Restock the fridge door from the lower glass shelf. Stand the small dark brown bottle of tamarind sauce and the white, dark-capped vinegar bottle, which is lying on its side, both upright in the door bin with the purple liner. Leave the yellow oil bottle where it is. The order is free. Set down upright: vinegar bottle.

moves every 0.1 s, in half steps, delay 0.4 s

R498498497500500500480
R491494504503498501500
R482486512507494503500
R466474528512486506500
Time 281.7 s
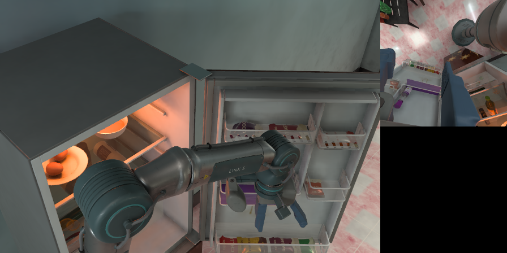C540 R546720411500600499400500498090e467635361

R451462546518480509500
R439454559523474513500
R433448565526472513500
R429448566527470515500
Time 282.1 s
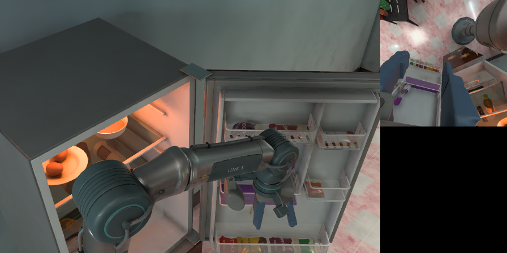C540 R544718413499600502400499496070e466635361

R430446568529472514500
R430446568529472514500
R429446566529472514500
R429446566527470515500
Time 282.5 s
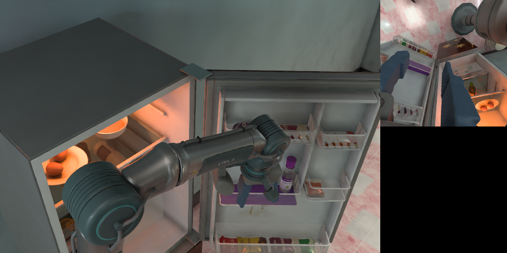C540 R532709425489598516403493478070e463634359

R429446566527470515500
R429446566527470515500
R428444564530470516500
R428444564530470516500
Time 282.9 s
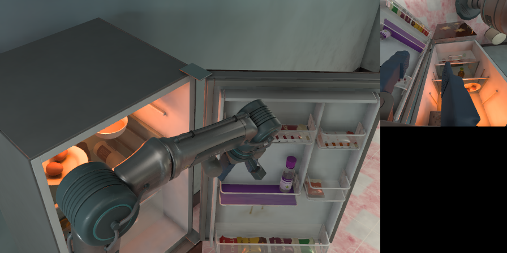C540 R519699439476592530410490457070e461634359

R429444563529472517500
R429446563527472515500
R434448560526474513500
R444456549522478511500
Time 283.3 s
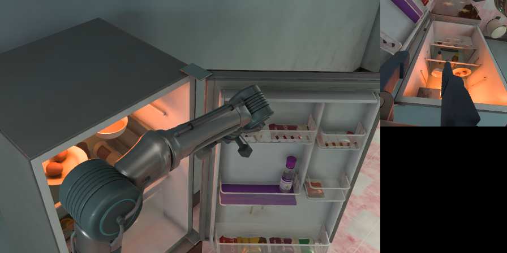C540 R505689453460582540422492438070e462634361

R458466534517484510500
R475480517512490506500
R489490505505496504500
R496496498
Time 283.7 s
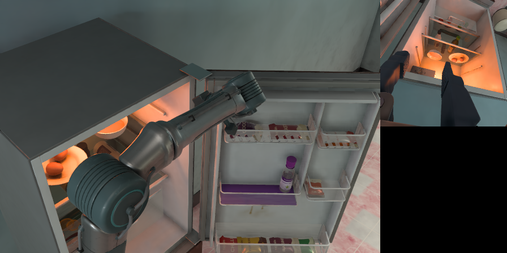C540 R492679466445571544435497424070e464635365

hold
hold
hold
hold
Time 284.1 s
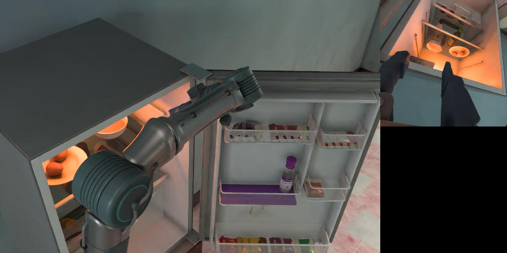C540 R489676470440566545440500420070e466636368

R494496495
hold
R494496495
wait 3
R497500495
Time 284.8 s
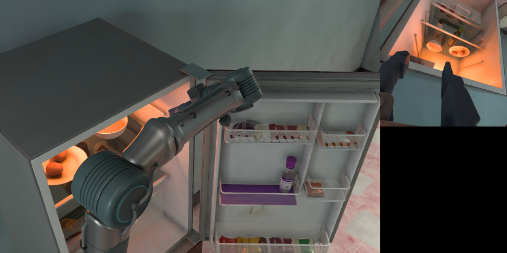C540 R488676470439566545440500420070e466636367

R497506495e501508502
R497512495e501518502
R498520497e502526503
R498526497e502532503
R498534497e502538503
R496542498e501544502
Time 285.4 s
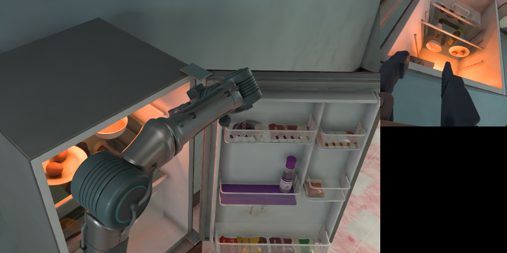C540 R488676470439566545440500420070e465636367

R496546498e501546502
R496552498e501546502
R497552495e501546502
R497548495e501546502
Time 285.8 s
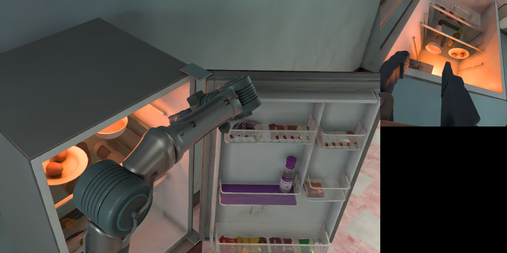C540 R488682470439566545440500420070e466642367

R498542497e501546502
R498540497e501546502
R498542497e501546502
R498542497e501546502
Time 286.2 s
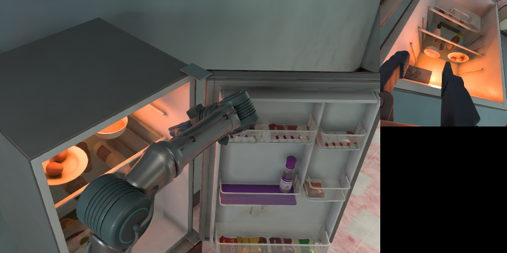C540 R488693470439566545440500420070e466651367

R496544498e501546502
R496542498e501546502
R495542496e501546502
R497540495e501546502
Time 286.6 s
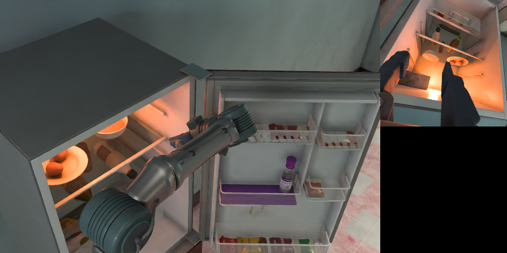C540 R488702470439566545440500420070e466660367

R498544497e501546502
R498544497e501546502
R498542497e501546502
R498542497e501546502
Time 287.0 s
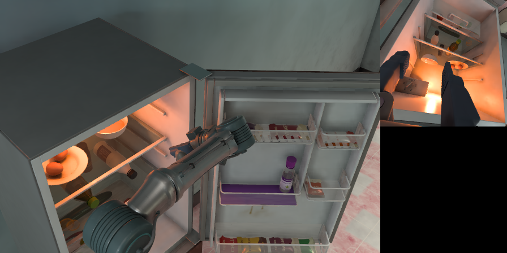C540 R488711470439566545440500420070e466669367

R498542497e501546502
R496542498e501546502
R496544498e501546502
R498544497e501546502
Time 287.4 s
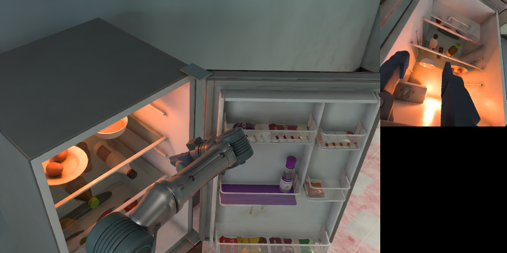C540 R488720470439566545440500420070e465679367

R498542497e501546502
R498542497e501546502
R496542498e501546502
R498544497e501546502
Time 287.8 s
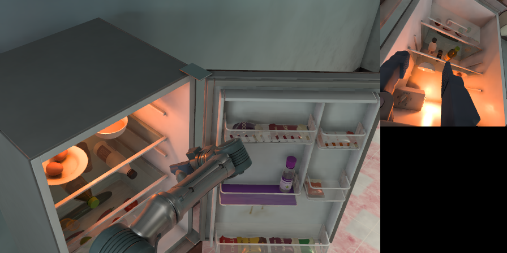C540 R488729470439566545440500420070e465688367

R498542497e501546502
R498544497e501546502
R496542498e501546502
R496544498e501546502
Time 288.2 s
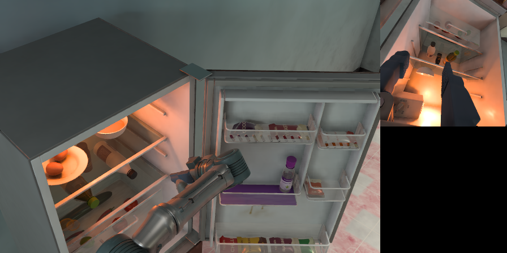C540 R488738470439566545440500420070e466697367

R498542497e501546502
R498542497e501546502
R498542497e501546502
R498542497e501546502
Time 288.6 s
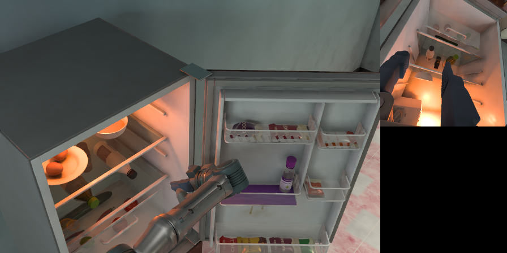C540 R488748470439566545440500420070e466706367

R498544497e501546502
R498542497e501546502
R498544497e501546502
R496540498e501546502
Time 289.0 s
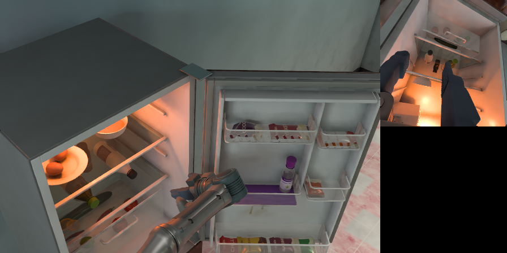C540 R488757470439566545440500420070e466715367

R496540498e501546502
R496534498e501546502
R498528497e501542502
R499520498e501532502
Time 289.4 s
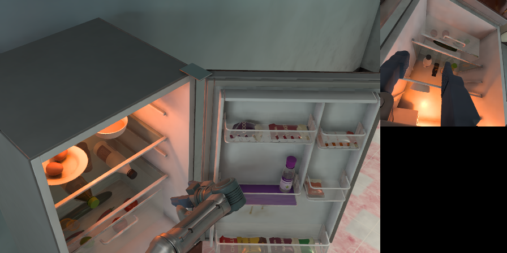C540 R488766470439566545440500420070e466724367

R499514498e501520502
R499508498
hold
hold
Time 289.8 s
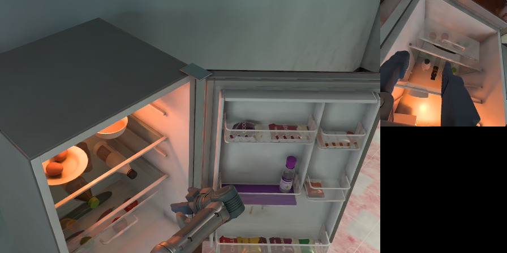C540 R488773470439566545440500420070e465733367

hold
R487502509500500500488
R473506524500502500500
R454512546501504502500
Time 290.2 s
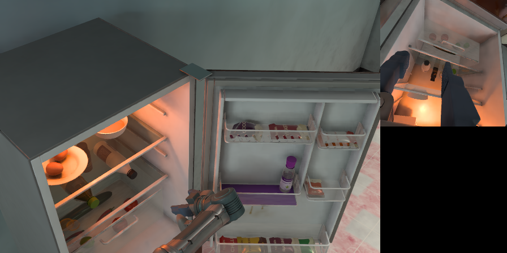C540 R488775470439566545440500420070e466736368

R438516562504506502500
R427520574504508502500
R422520581504508502500
R423520582502508503500
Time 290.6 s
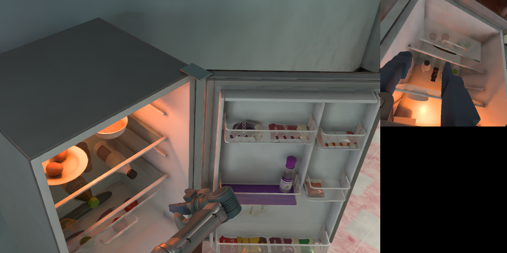C540 R485777473440566545440500420059e465736368

R426522580502508503500
R428520576504508502500
R432518571504508502500
R436516566
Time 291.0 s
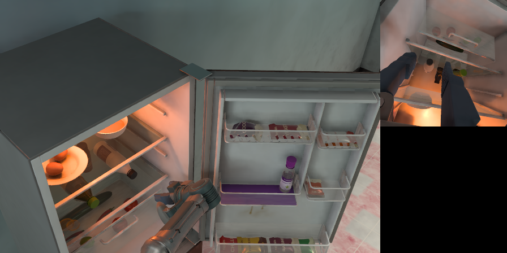C540 R471781489441564549436500423058e464736372

R443514561501506502500
R455510548501506502500
R470506530
R486500512503502501500
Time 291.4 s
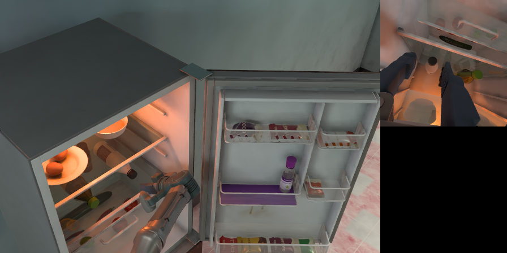C540 R457786504443563553432500426058e462738379

hold
hold
hold
R499498498
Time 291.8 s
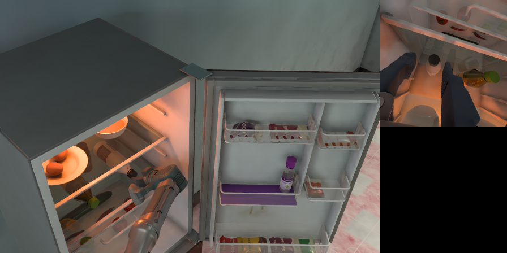C540 R449788513444562554430500428058e461740385

hold
R500498500
hold
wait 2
R490506507
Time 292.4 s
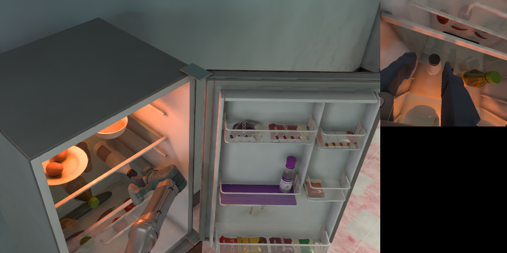C540 R449788513444562555430500429058e461740386

R479518519
R465530534
R460532540501502502500
R461524542
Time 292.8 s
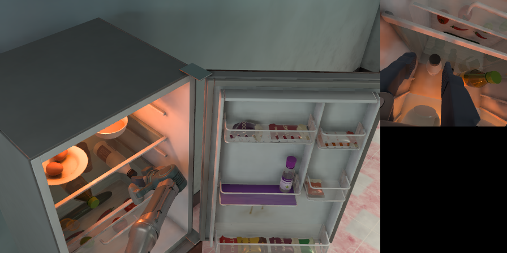C540 R449788514444562555430500429058e461740386

R470514538
R480506528
R490502517
hold
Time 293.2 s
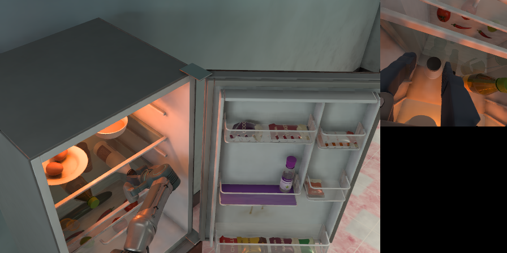C540 R443794521444562555430500429058e460742391

R500498500
hold
R499498498500500500472
R499496498
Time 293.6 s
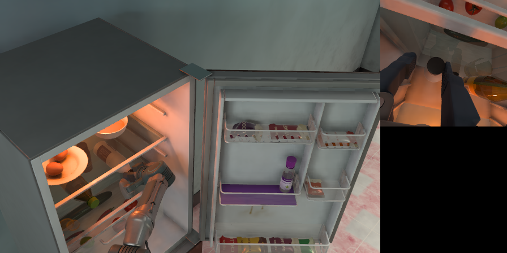C540 R439796527444561556430500429058e460744397

hold
hold
hold
hold
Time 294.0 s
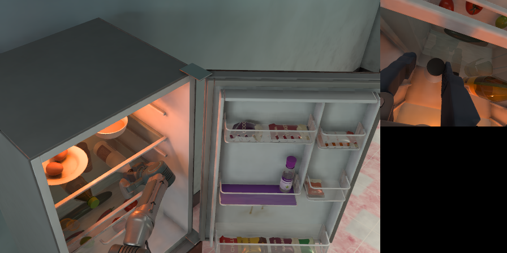C540 R439796527444561556430500429056e460745397

R501498497500500500497
hold
hold
hold
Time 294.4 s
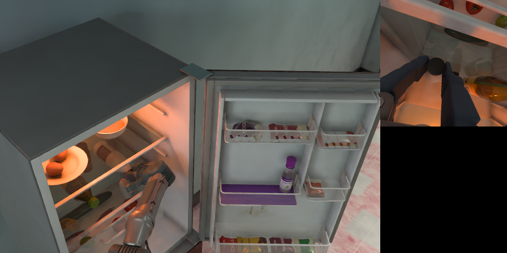C540 R439796527444561556430500429032e460745397

hold
hold
hold
R506490491501500502500
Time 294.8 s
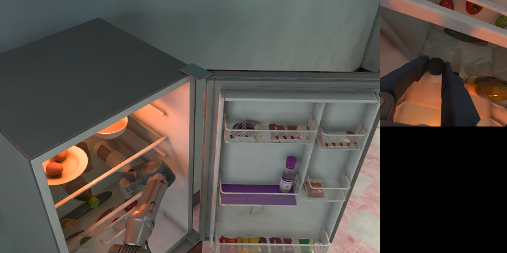C540 R439796527444561555430500429032e460745397

R513480484505500504500
R525464473509500506500
R533450463511500509500
R541436457515500514500
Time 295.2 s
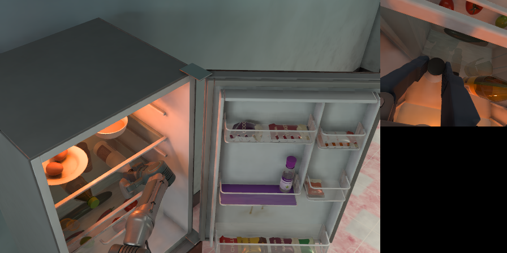C540 R440796527444561555430500429032e460745397

R545428452517500517500
R546422451518500519500
R548416450522498521500
R545416452523498523500
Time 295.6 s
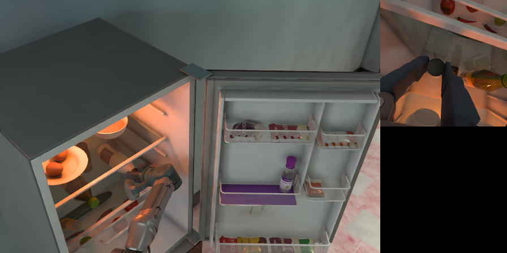C540 R445789521441555559430500429033e461742392

R541418454524500525500
R533422463524500525500
R524428471524500525500
R515436483522498521500
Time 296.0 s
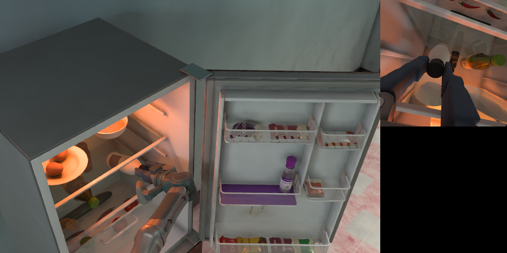C540 R455774512434538565430500429033e463739382

R508446487518500519490
R503458493514500513500
R498466494508500509500
R501468494506500505500
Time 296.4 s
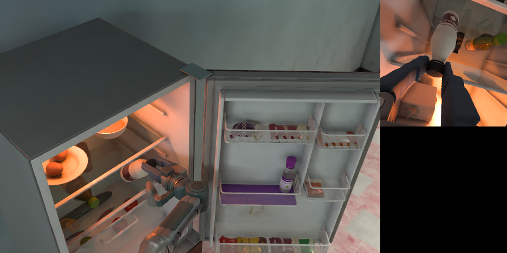C540 R461759505430516570429500429033e464737376

R506468488
R519468475
R532466461503502501500
R550462446503506501500
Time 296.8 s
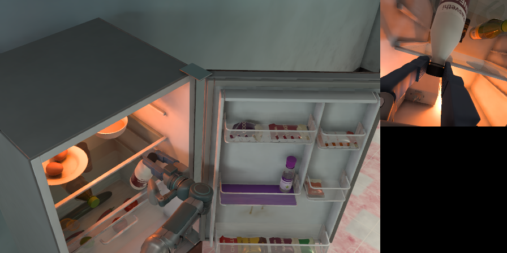C540 R462751505429505570430500429032e464737375

R565460436500510500500
R574456427500516500500
R577452425500522500500
R577448425503524501500
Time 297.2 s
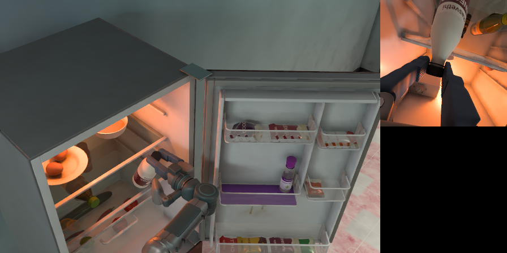C540 R467745499430503571429500430032e464736372

R578446427503526501500
R579448428501528502500
R580448430500530500500
R582446432500530500500
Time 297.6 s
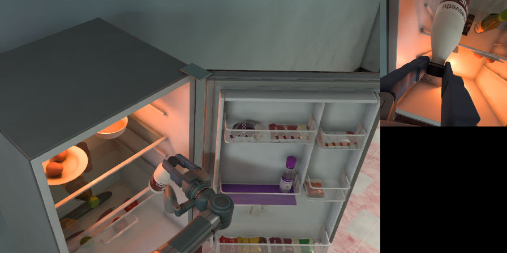C540 R483737485439504579421500439032e461734363

R587446435503532501500
R589448446503532501500
R591452456503534501500
R591456476501534502500
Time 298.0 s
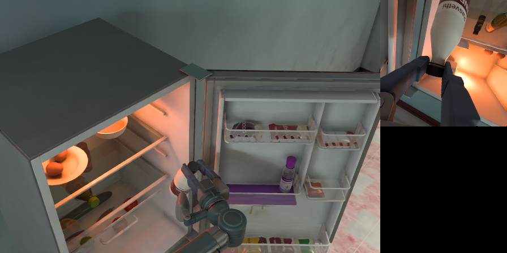C540 R499727471455504589411500455032e455733354

R590460496501534502500
R581466522503532501500
R570474539503528501500
R550482541503522501500
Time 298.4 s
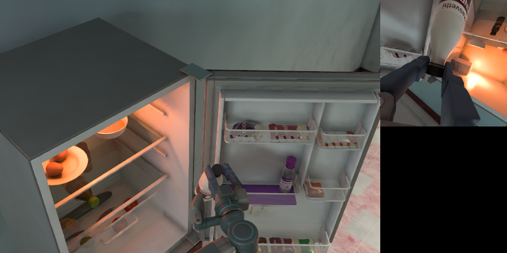C540 R517718461475503597403500475032e452733351

R529486531503516501500
R510490515
R501492504
R499496498
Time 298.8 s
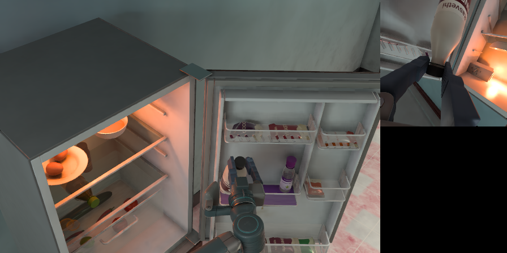C540 R533712466495504600400499495032e456734354

hold
hold
hold
hold
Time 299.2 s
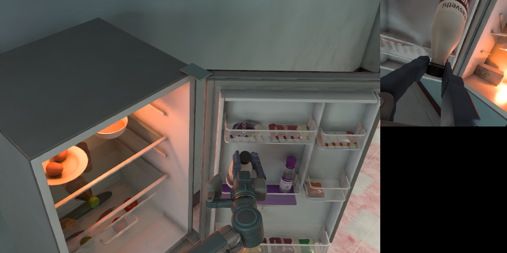C540 R536711469500503600400499500032e458734355

R495496496
hold
R493494497
R496494498
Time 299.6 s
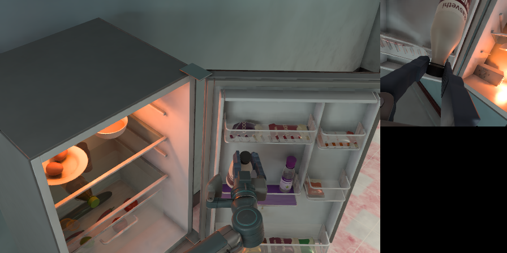C540 R536711469500503600400499500032e458734355

hold
hold
R497502507499500498500
R495510518495500496500
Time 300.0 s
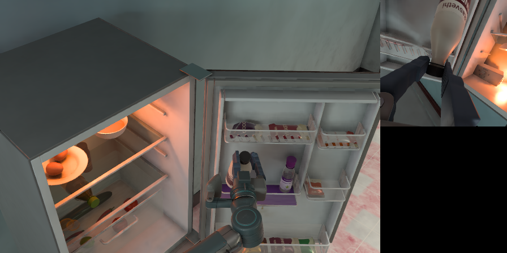C540 R536711469500503600400499500032e458734355

R494520538493500497500
R494528551493500497500
R496536551493500497500
R496542539
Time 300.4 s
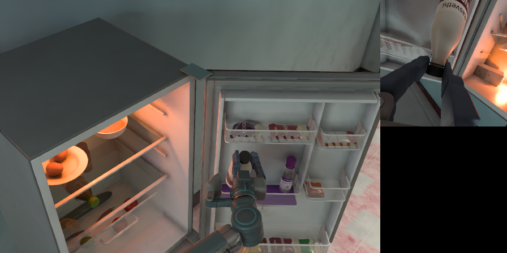C540 R536712470500504600400500500032e458734355

R498548528493502500500
R497548527486502500500
R498542536476500500500
R497534548470498499500
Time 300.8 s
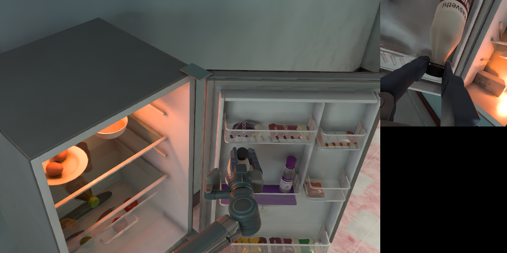C540 R535719480500510600400502500032e461734358

R497528556466498499500
R496522551467500498500
R497516538473500499500
R498512526482500498500
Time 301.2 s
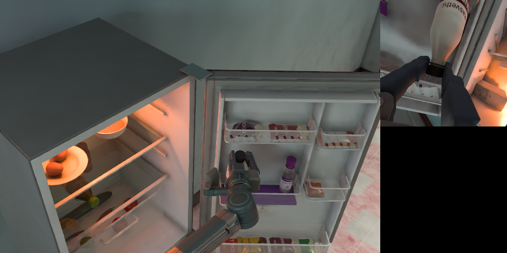C540 R535729487501522598400502500032e464735361

R496508512490500500500
R498504504
R496500498
R496500498498500501500
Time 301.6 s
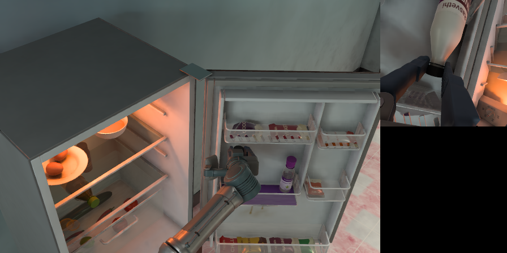C540 R535734497500543590400502499032e472738372

hold
hold
hold
R497502499498500501524
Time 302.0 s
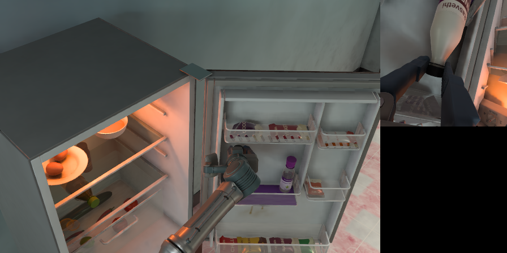C540 R535735499501545589400502500032e474739375

hold
hold
hold
hold
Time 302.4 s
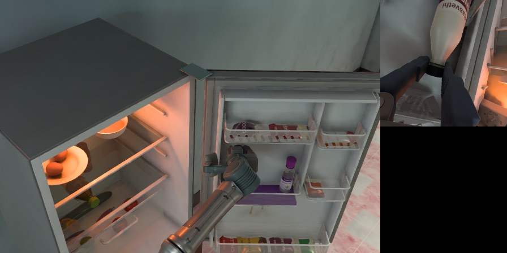C540 R535735499501545589400502500032e474739375

R497496495
R495496493
R495496489
R492496474
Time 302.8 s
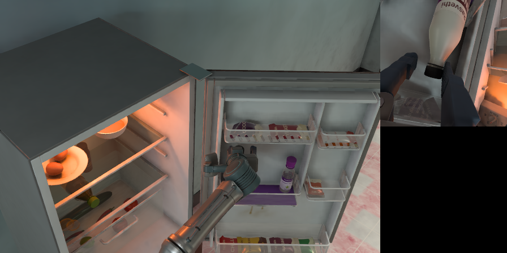C540 R535735499501546589400502500056e474739376

R491498455
R480502436500498500500
R466512429500494500500
R440520437500488500500
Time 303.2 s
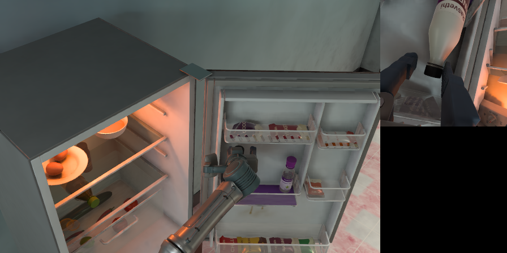C540 R535735498501546589400502500056e474739375

R414530452501480502500
R396536472501476504509
R387538488503474508500
R384538500504472509500
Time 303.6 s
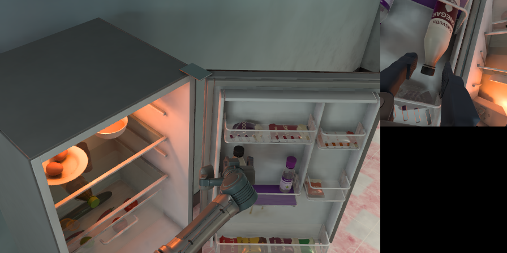C540 R530737486498545589400502497056e467736366

R383540510504468509500
R387540519506468508500
R391540529507466507500
R391540536508466509500
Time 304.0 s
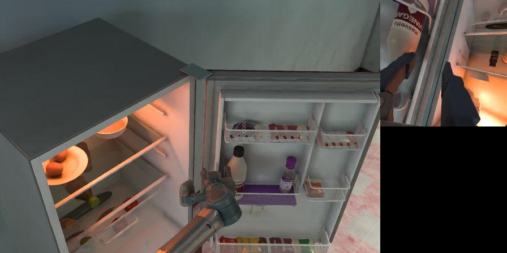C540 R510744482483543589402498481064e457734357

R394542544510464508500
R396544547512464506500
R400544549512464506500
R401542551513464505500
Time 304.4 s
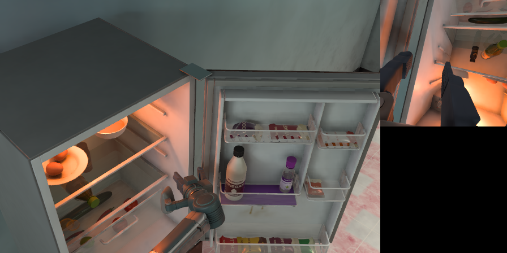C540 R488753486461538584408495460065e455734355

R403542553515464504500
R403540553514464503500
R405538553512466504500
R409536551511466505500
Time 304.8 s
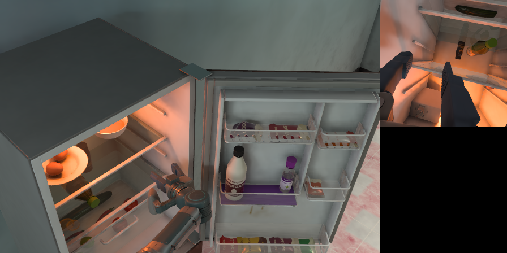C540 R467762496441530575421494439065e459734363

R412534548508468504500
R415528546505470504500
R417524545503472505500
R419522544503472505500
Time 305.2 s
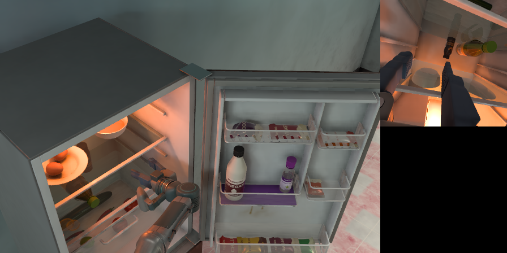C540 R448771507424522561437499422065e463738378

R420520546502472503500
R420516546502472503500
R422512542501474504500
R433510534501478504500
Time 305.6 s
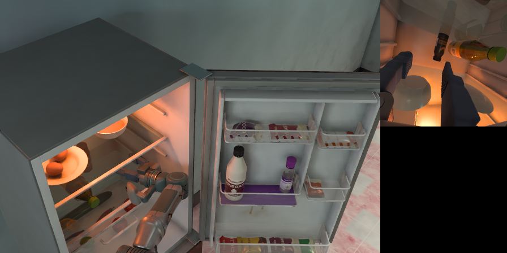C540 R432777517412518544455500411065e464744395

R453504523501484502500
R473500514501490502500
hold
hold
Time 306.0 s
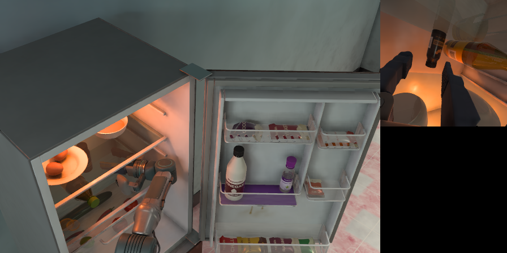C540 R416780526405516527473500404065e463755413

hold
R501498497
hold
hold
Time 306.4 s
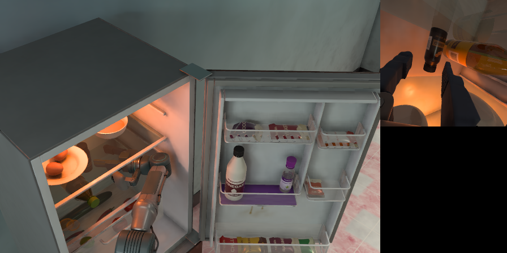C540 R411781530403515521479500402065e461762421

R501498497
R503498498
hold
R501498497
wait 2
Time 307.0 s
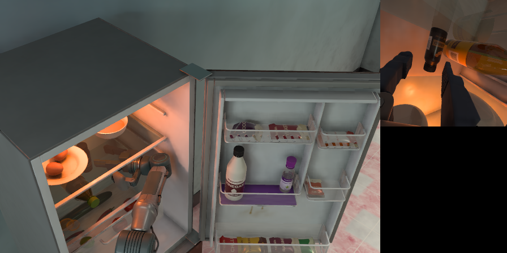C540 R411781529403515521479500402065e461762421

R488498501
R475500505
R456500513
R442500518
R436498517
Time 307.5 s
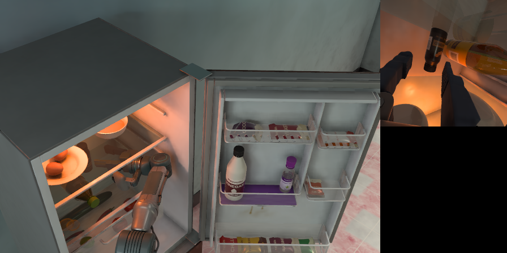C540 R411781530403515521479500402065e461762421

R441498514
R452498511501502502500
R464498511
R476496507
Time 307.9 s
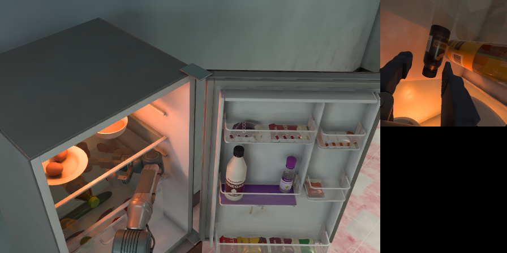C540 R402782533403515521479500402065e458764424

R486496505
R494498502
hold
hold
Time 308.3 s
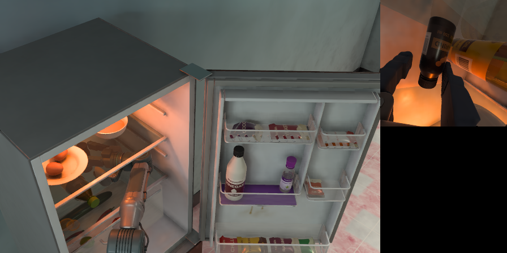C540 R393782536403514521478500402065e454766426

R501498497500500500460
R501496497500500500460
R501496497500500500460
R501496497500500500460
R501498497500500500460
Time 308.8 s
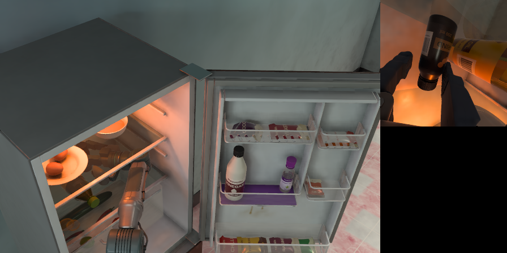C540 R392782537403514521478500402065e453767427

R499498496500500500490
R499498496502500499490
R499498496500500500490
R501498497500500500500
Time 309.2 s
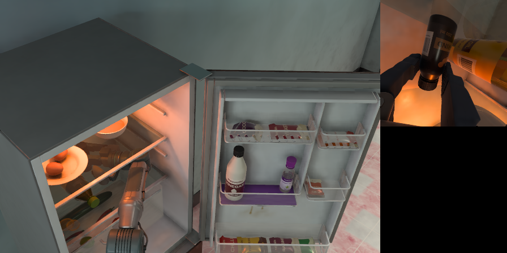C540 R392782537403514521478500402047e453767427

hold
hold
hold
hold
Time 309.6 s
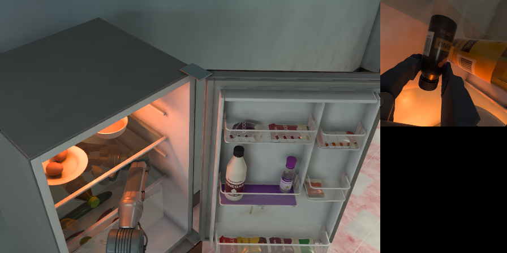C540 R392782537403515522478500402045e453767427

R504494495
R512490492
R530482480500504500500
R548474467501508502500
R569470452503512501500
R586474445502516499500
R597480440499518498500
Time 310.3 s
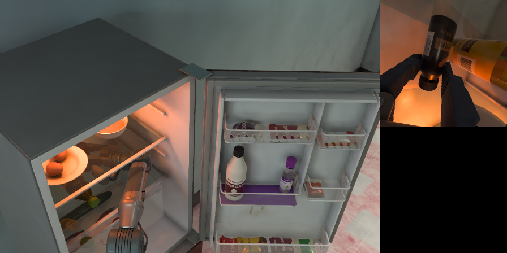C540 R392782536403514521478500402045e453767427

R599486439499520498500
R600488441499522498500
R601488442499522498500
R602486444500524500500
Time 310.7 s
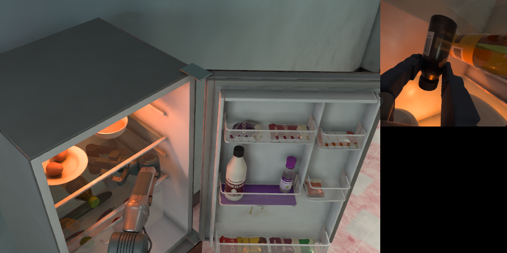C540 R405777529405513529470501405045e458756415

R602484444500524500500
R603480446502526499500
R603476448501526497500
R603472448499526498500
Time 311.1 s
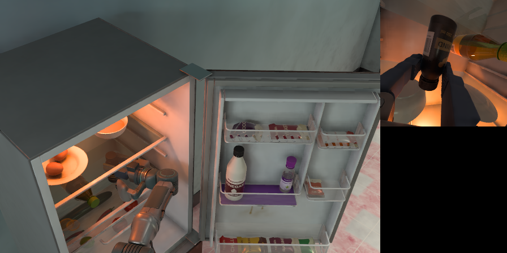C540 R425775517411514543456500410045e462745397

R603470448500526500500
R603468448500526500500
R601466450500526500500
R601464450500528500500
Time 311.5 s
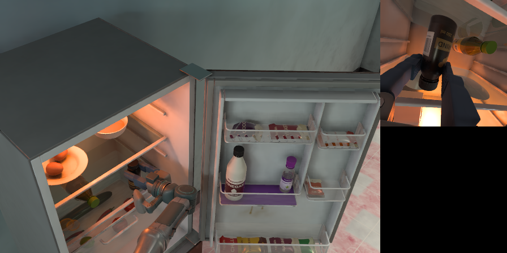C540 R446771506420514559441501419045e464739382

R601464450500528500500
R600462448500528500500
R601462450500528500500
R604462450500528500500
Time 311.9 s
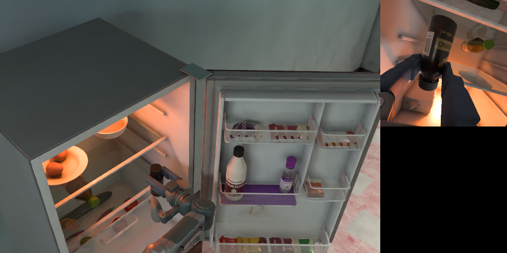C540 R467766496432514572427500431045e463736369

R604460450502528499500
R606460453502528499500
R607460458500528500500
R609462468500528500500
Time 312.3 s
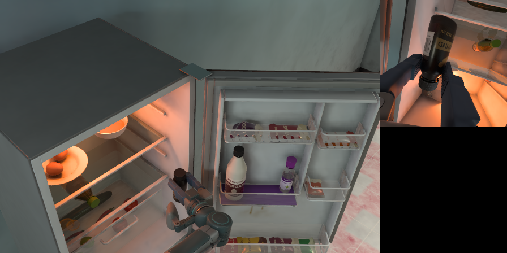C540 R488759485447514584415500447045e460734360

R612462479500528500500
R611464492502528499500
R609464503502526499500
R604468513500524500500
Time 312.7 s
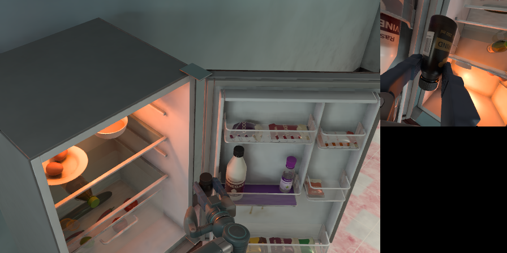C540 R509752476464514592407500463045e459734357

R598472520501524502500
R592476524503522501500
R584480523502520499500
R564484519502516499500
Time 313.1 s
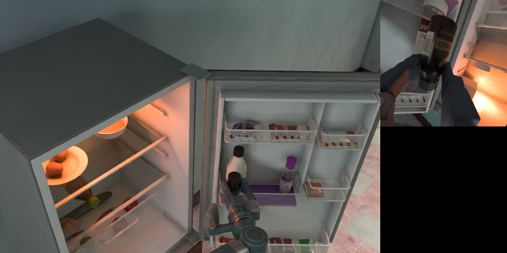C540 R531746473481514597402500481045e463734359

R543488514502512499500
R519492506
R506494501
hold
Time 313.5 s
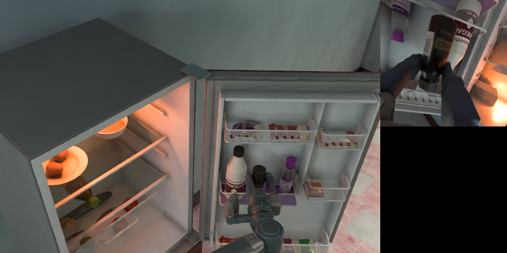C540 R550742478495514599400500495045e472736364

hold
hold
hold
hold
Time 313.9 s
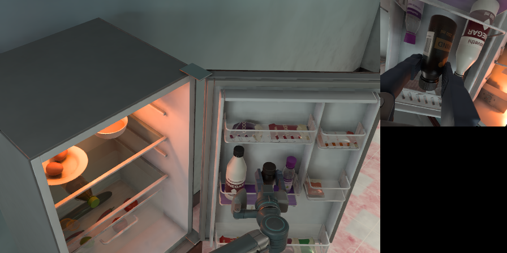C540 R556741480500514599400500500045e475737365

R496496498
R493496497
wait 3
R498498508
R497502524500502500500
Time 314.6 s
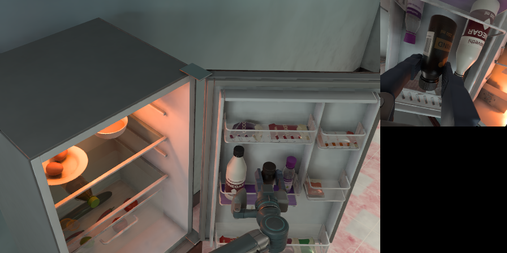C540 R556741480500514599400500500045e475737365

R499508547
R497514563
R498528567
R496540558501502502500
R497554538
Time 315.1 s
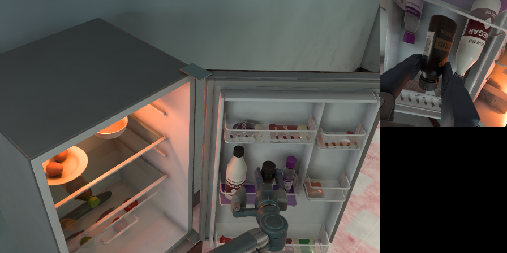C540 R556741482500514599400500500045e475737366

R498560521
R497560507
R497554499
R498540497
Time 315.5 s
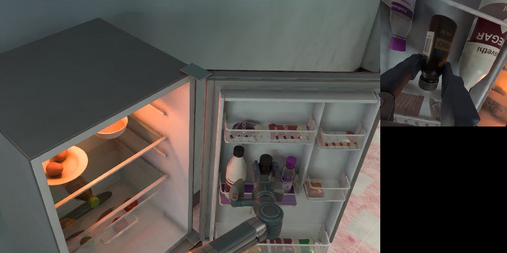C540 R556747495501514599400500501045e479740373

R498526497
R496514498
R496506498
hold
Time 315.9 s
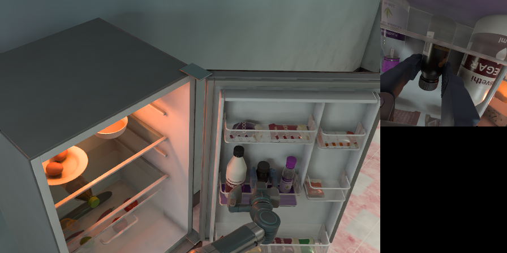C540 R556760499501514599400499502045e481740374

hold
R498500497500500500519
hold
hold
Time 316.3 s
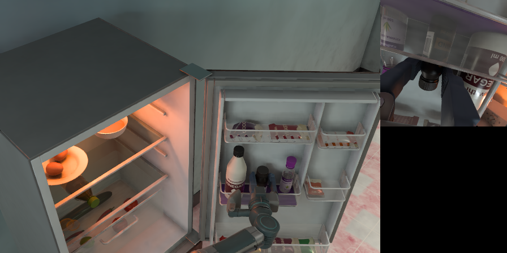C540 R556764498501514599400500501045e481741375

R499498498
R498496497
R496494491
R494490480
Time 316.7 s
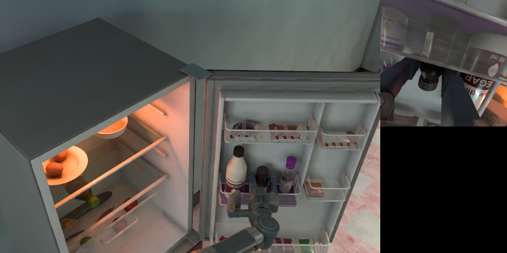C540 R556764498501514599400500501059e481741375

R492486460
R491482441497500499500
R493478420492500498500
R495478409486498500500
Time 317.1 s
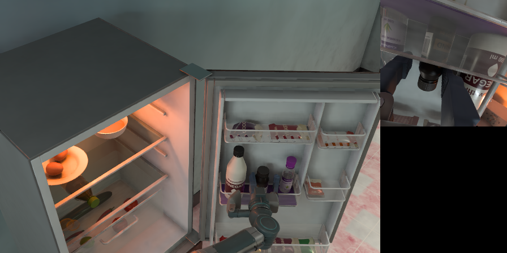C540 R556764498501514599400499502064e481741375

R499480403477498501500
R502484408470500502500
R503486427470500499500
R503492447477500499500
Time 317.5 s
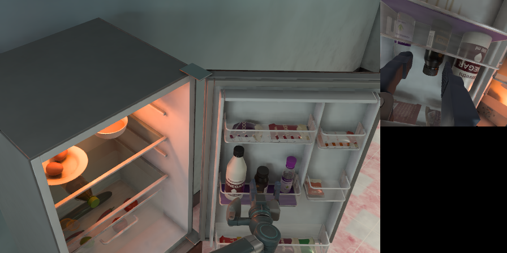C540 R555761485502517599400500502064e476738369

R501496473487500499500
hold
hold
hold
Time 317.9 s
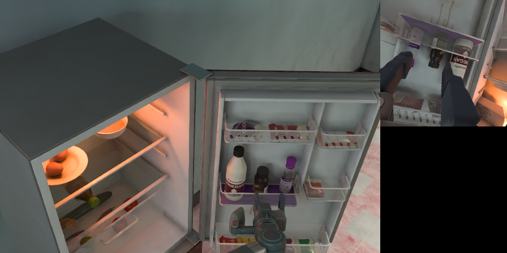C540 R555758469501534594400500501064e471736362

hold
hold
hold
hold
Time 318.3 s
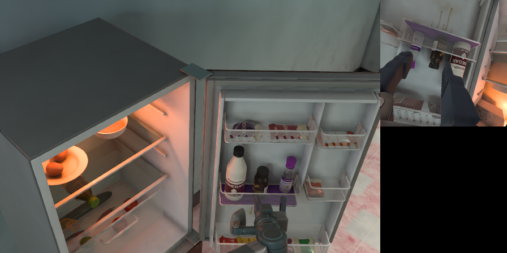C540 R555758467501538593400500501064e471736361

hold
hold
hold
hold
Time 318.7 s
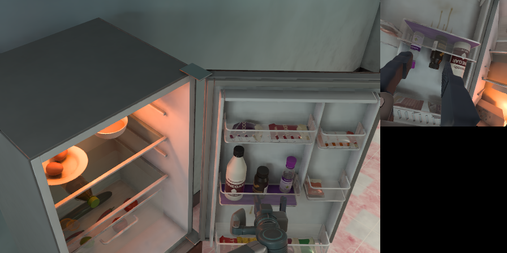C540 R555758467501538593400500501064e471736361

hold
hold
hold
hold
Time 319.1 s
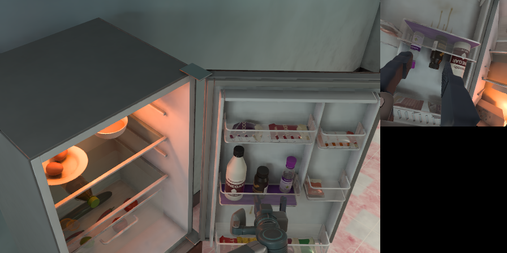C540 R555758467501538593400500501064e471736361

done
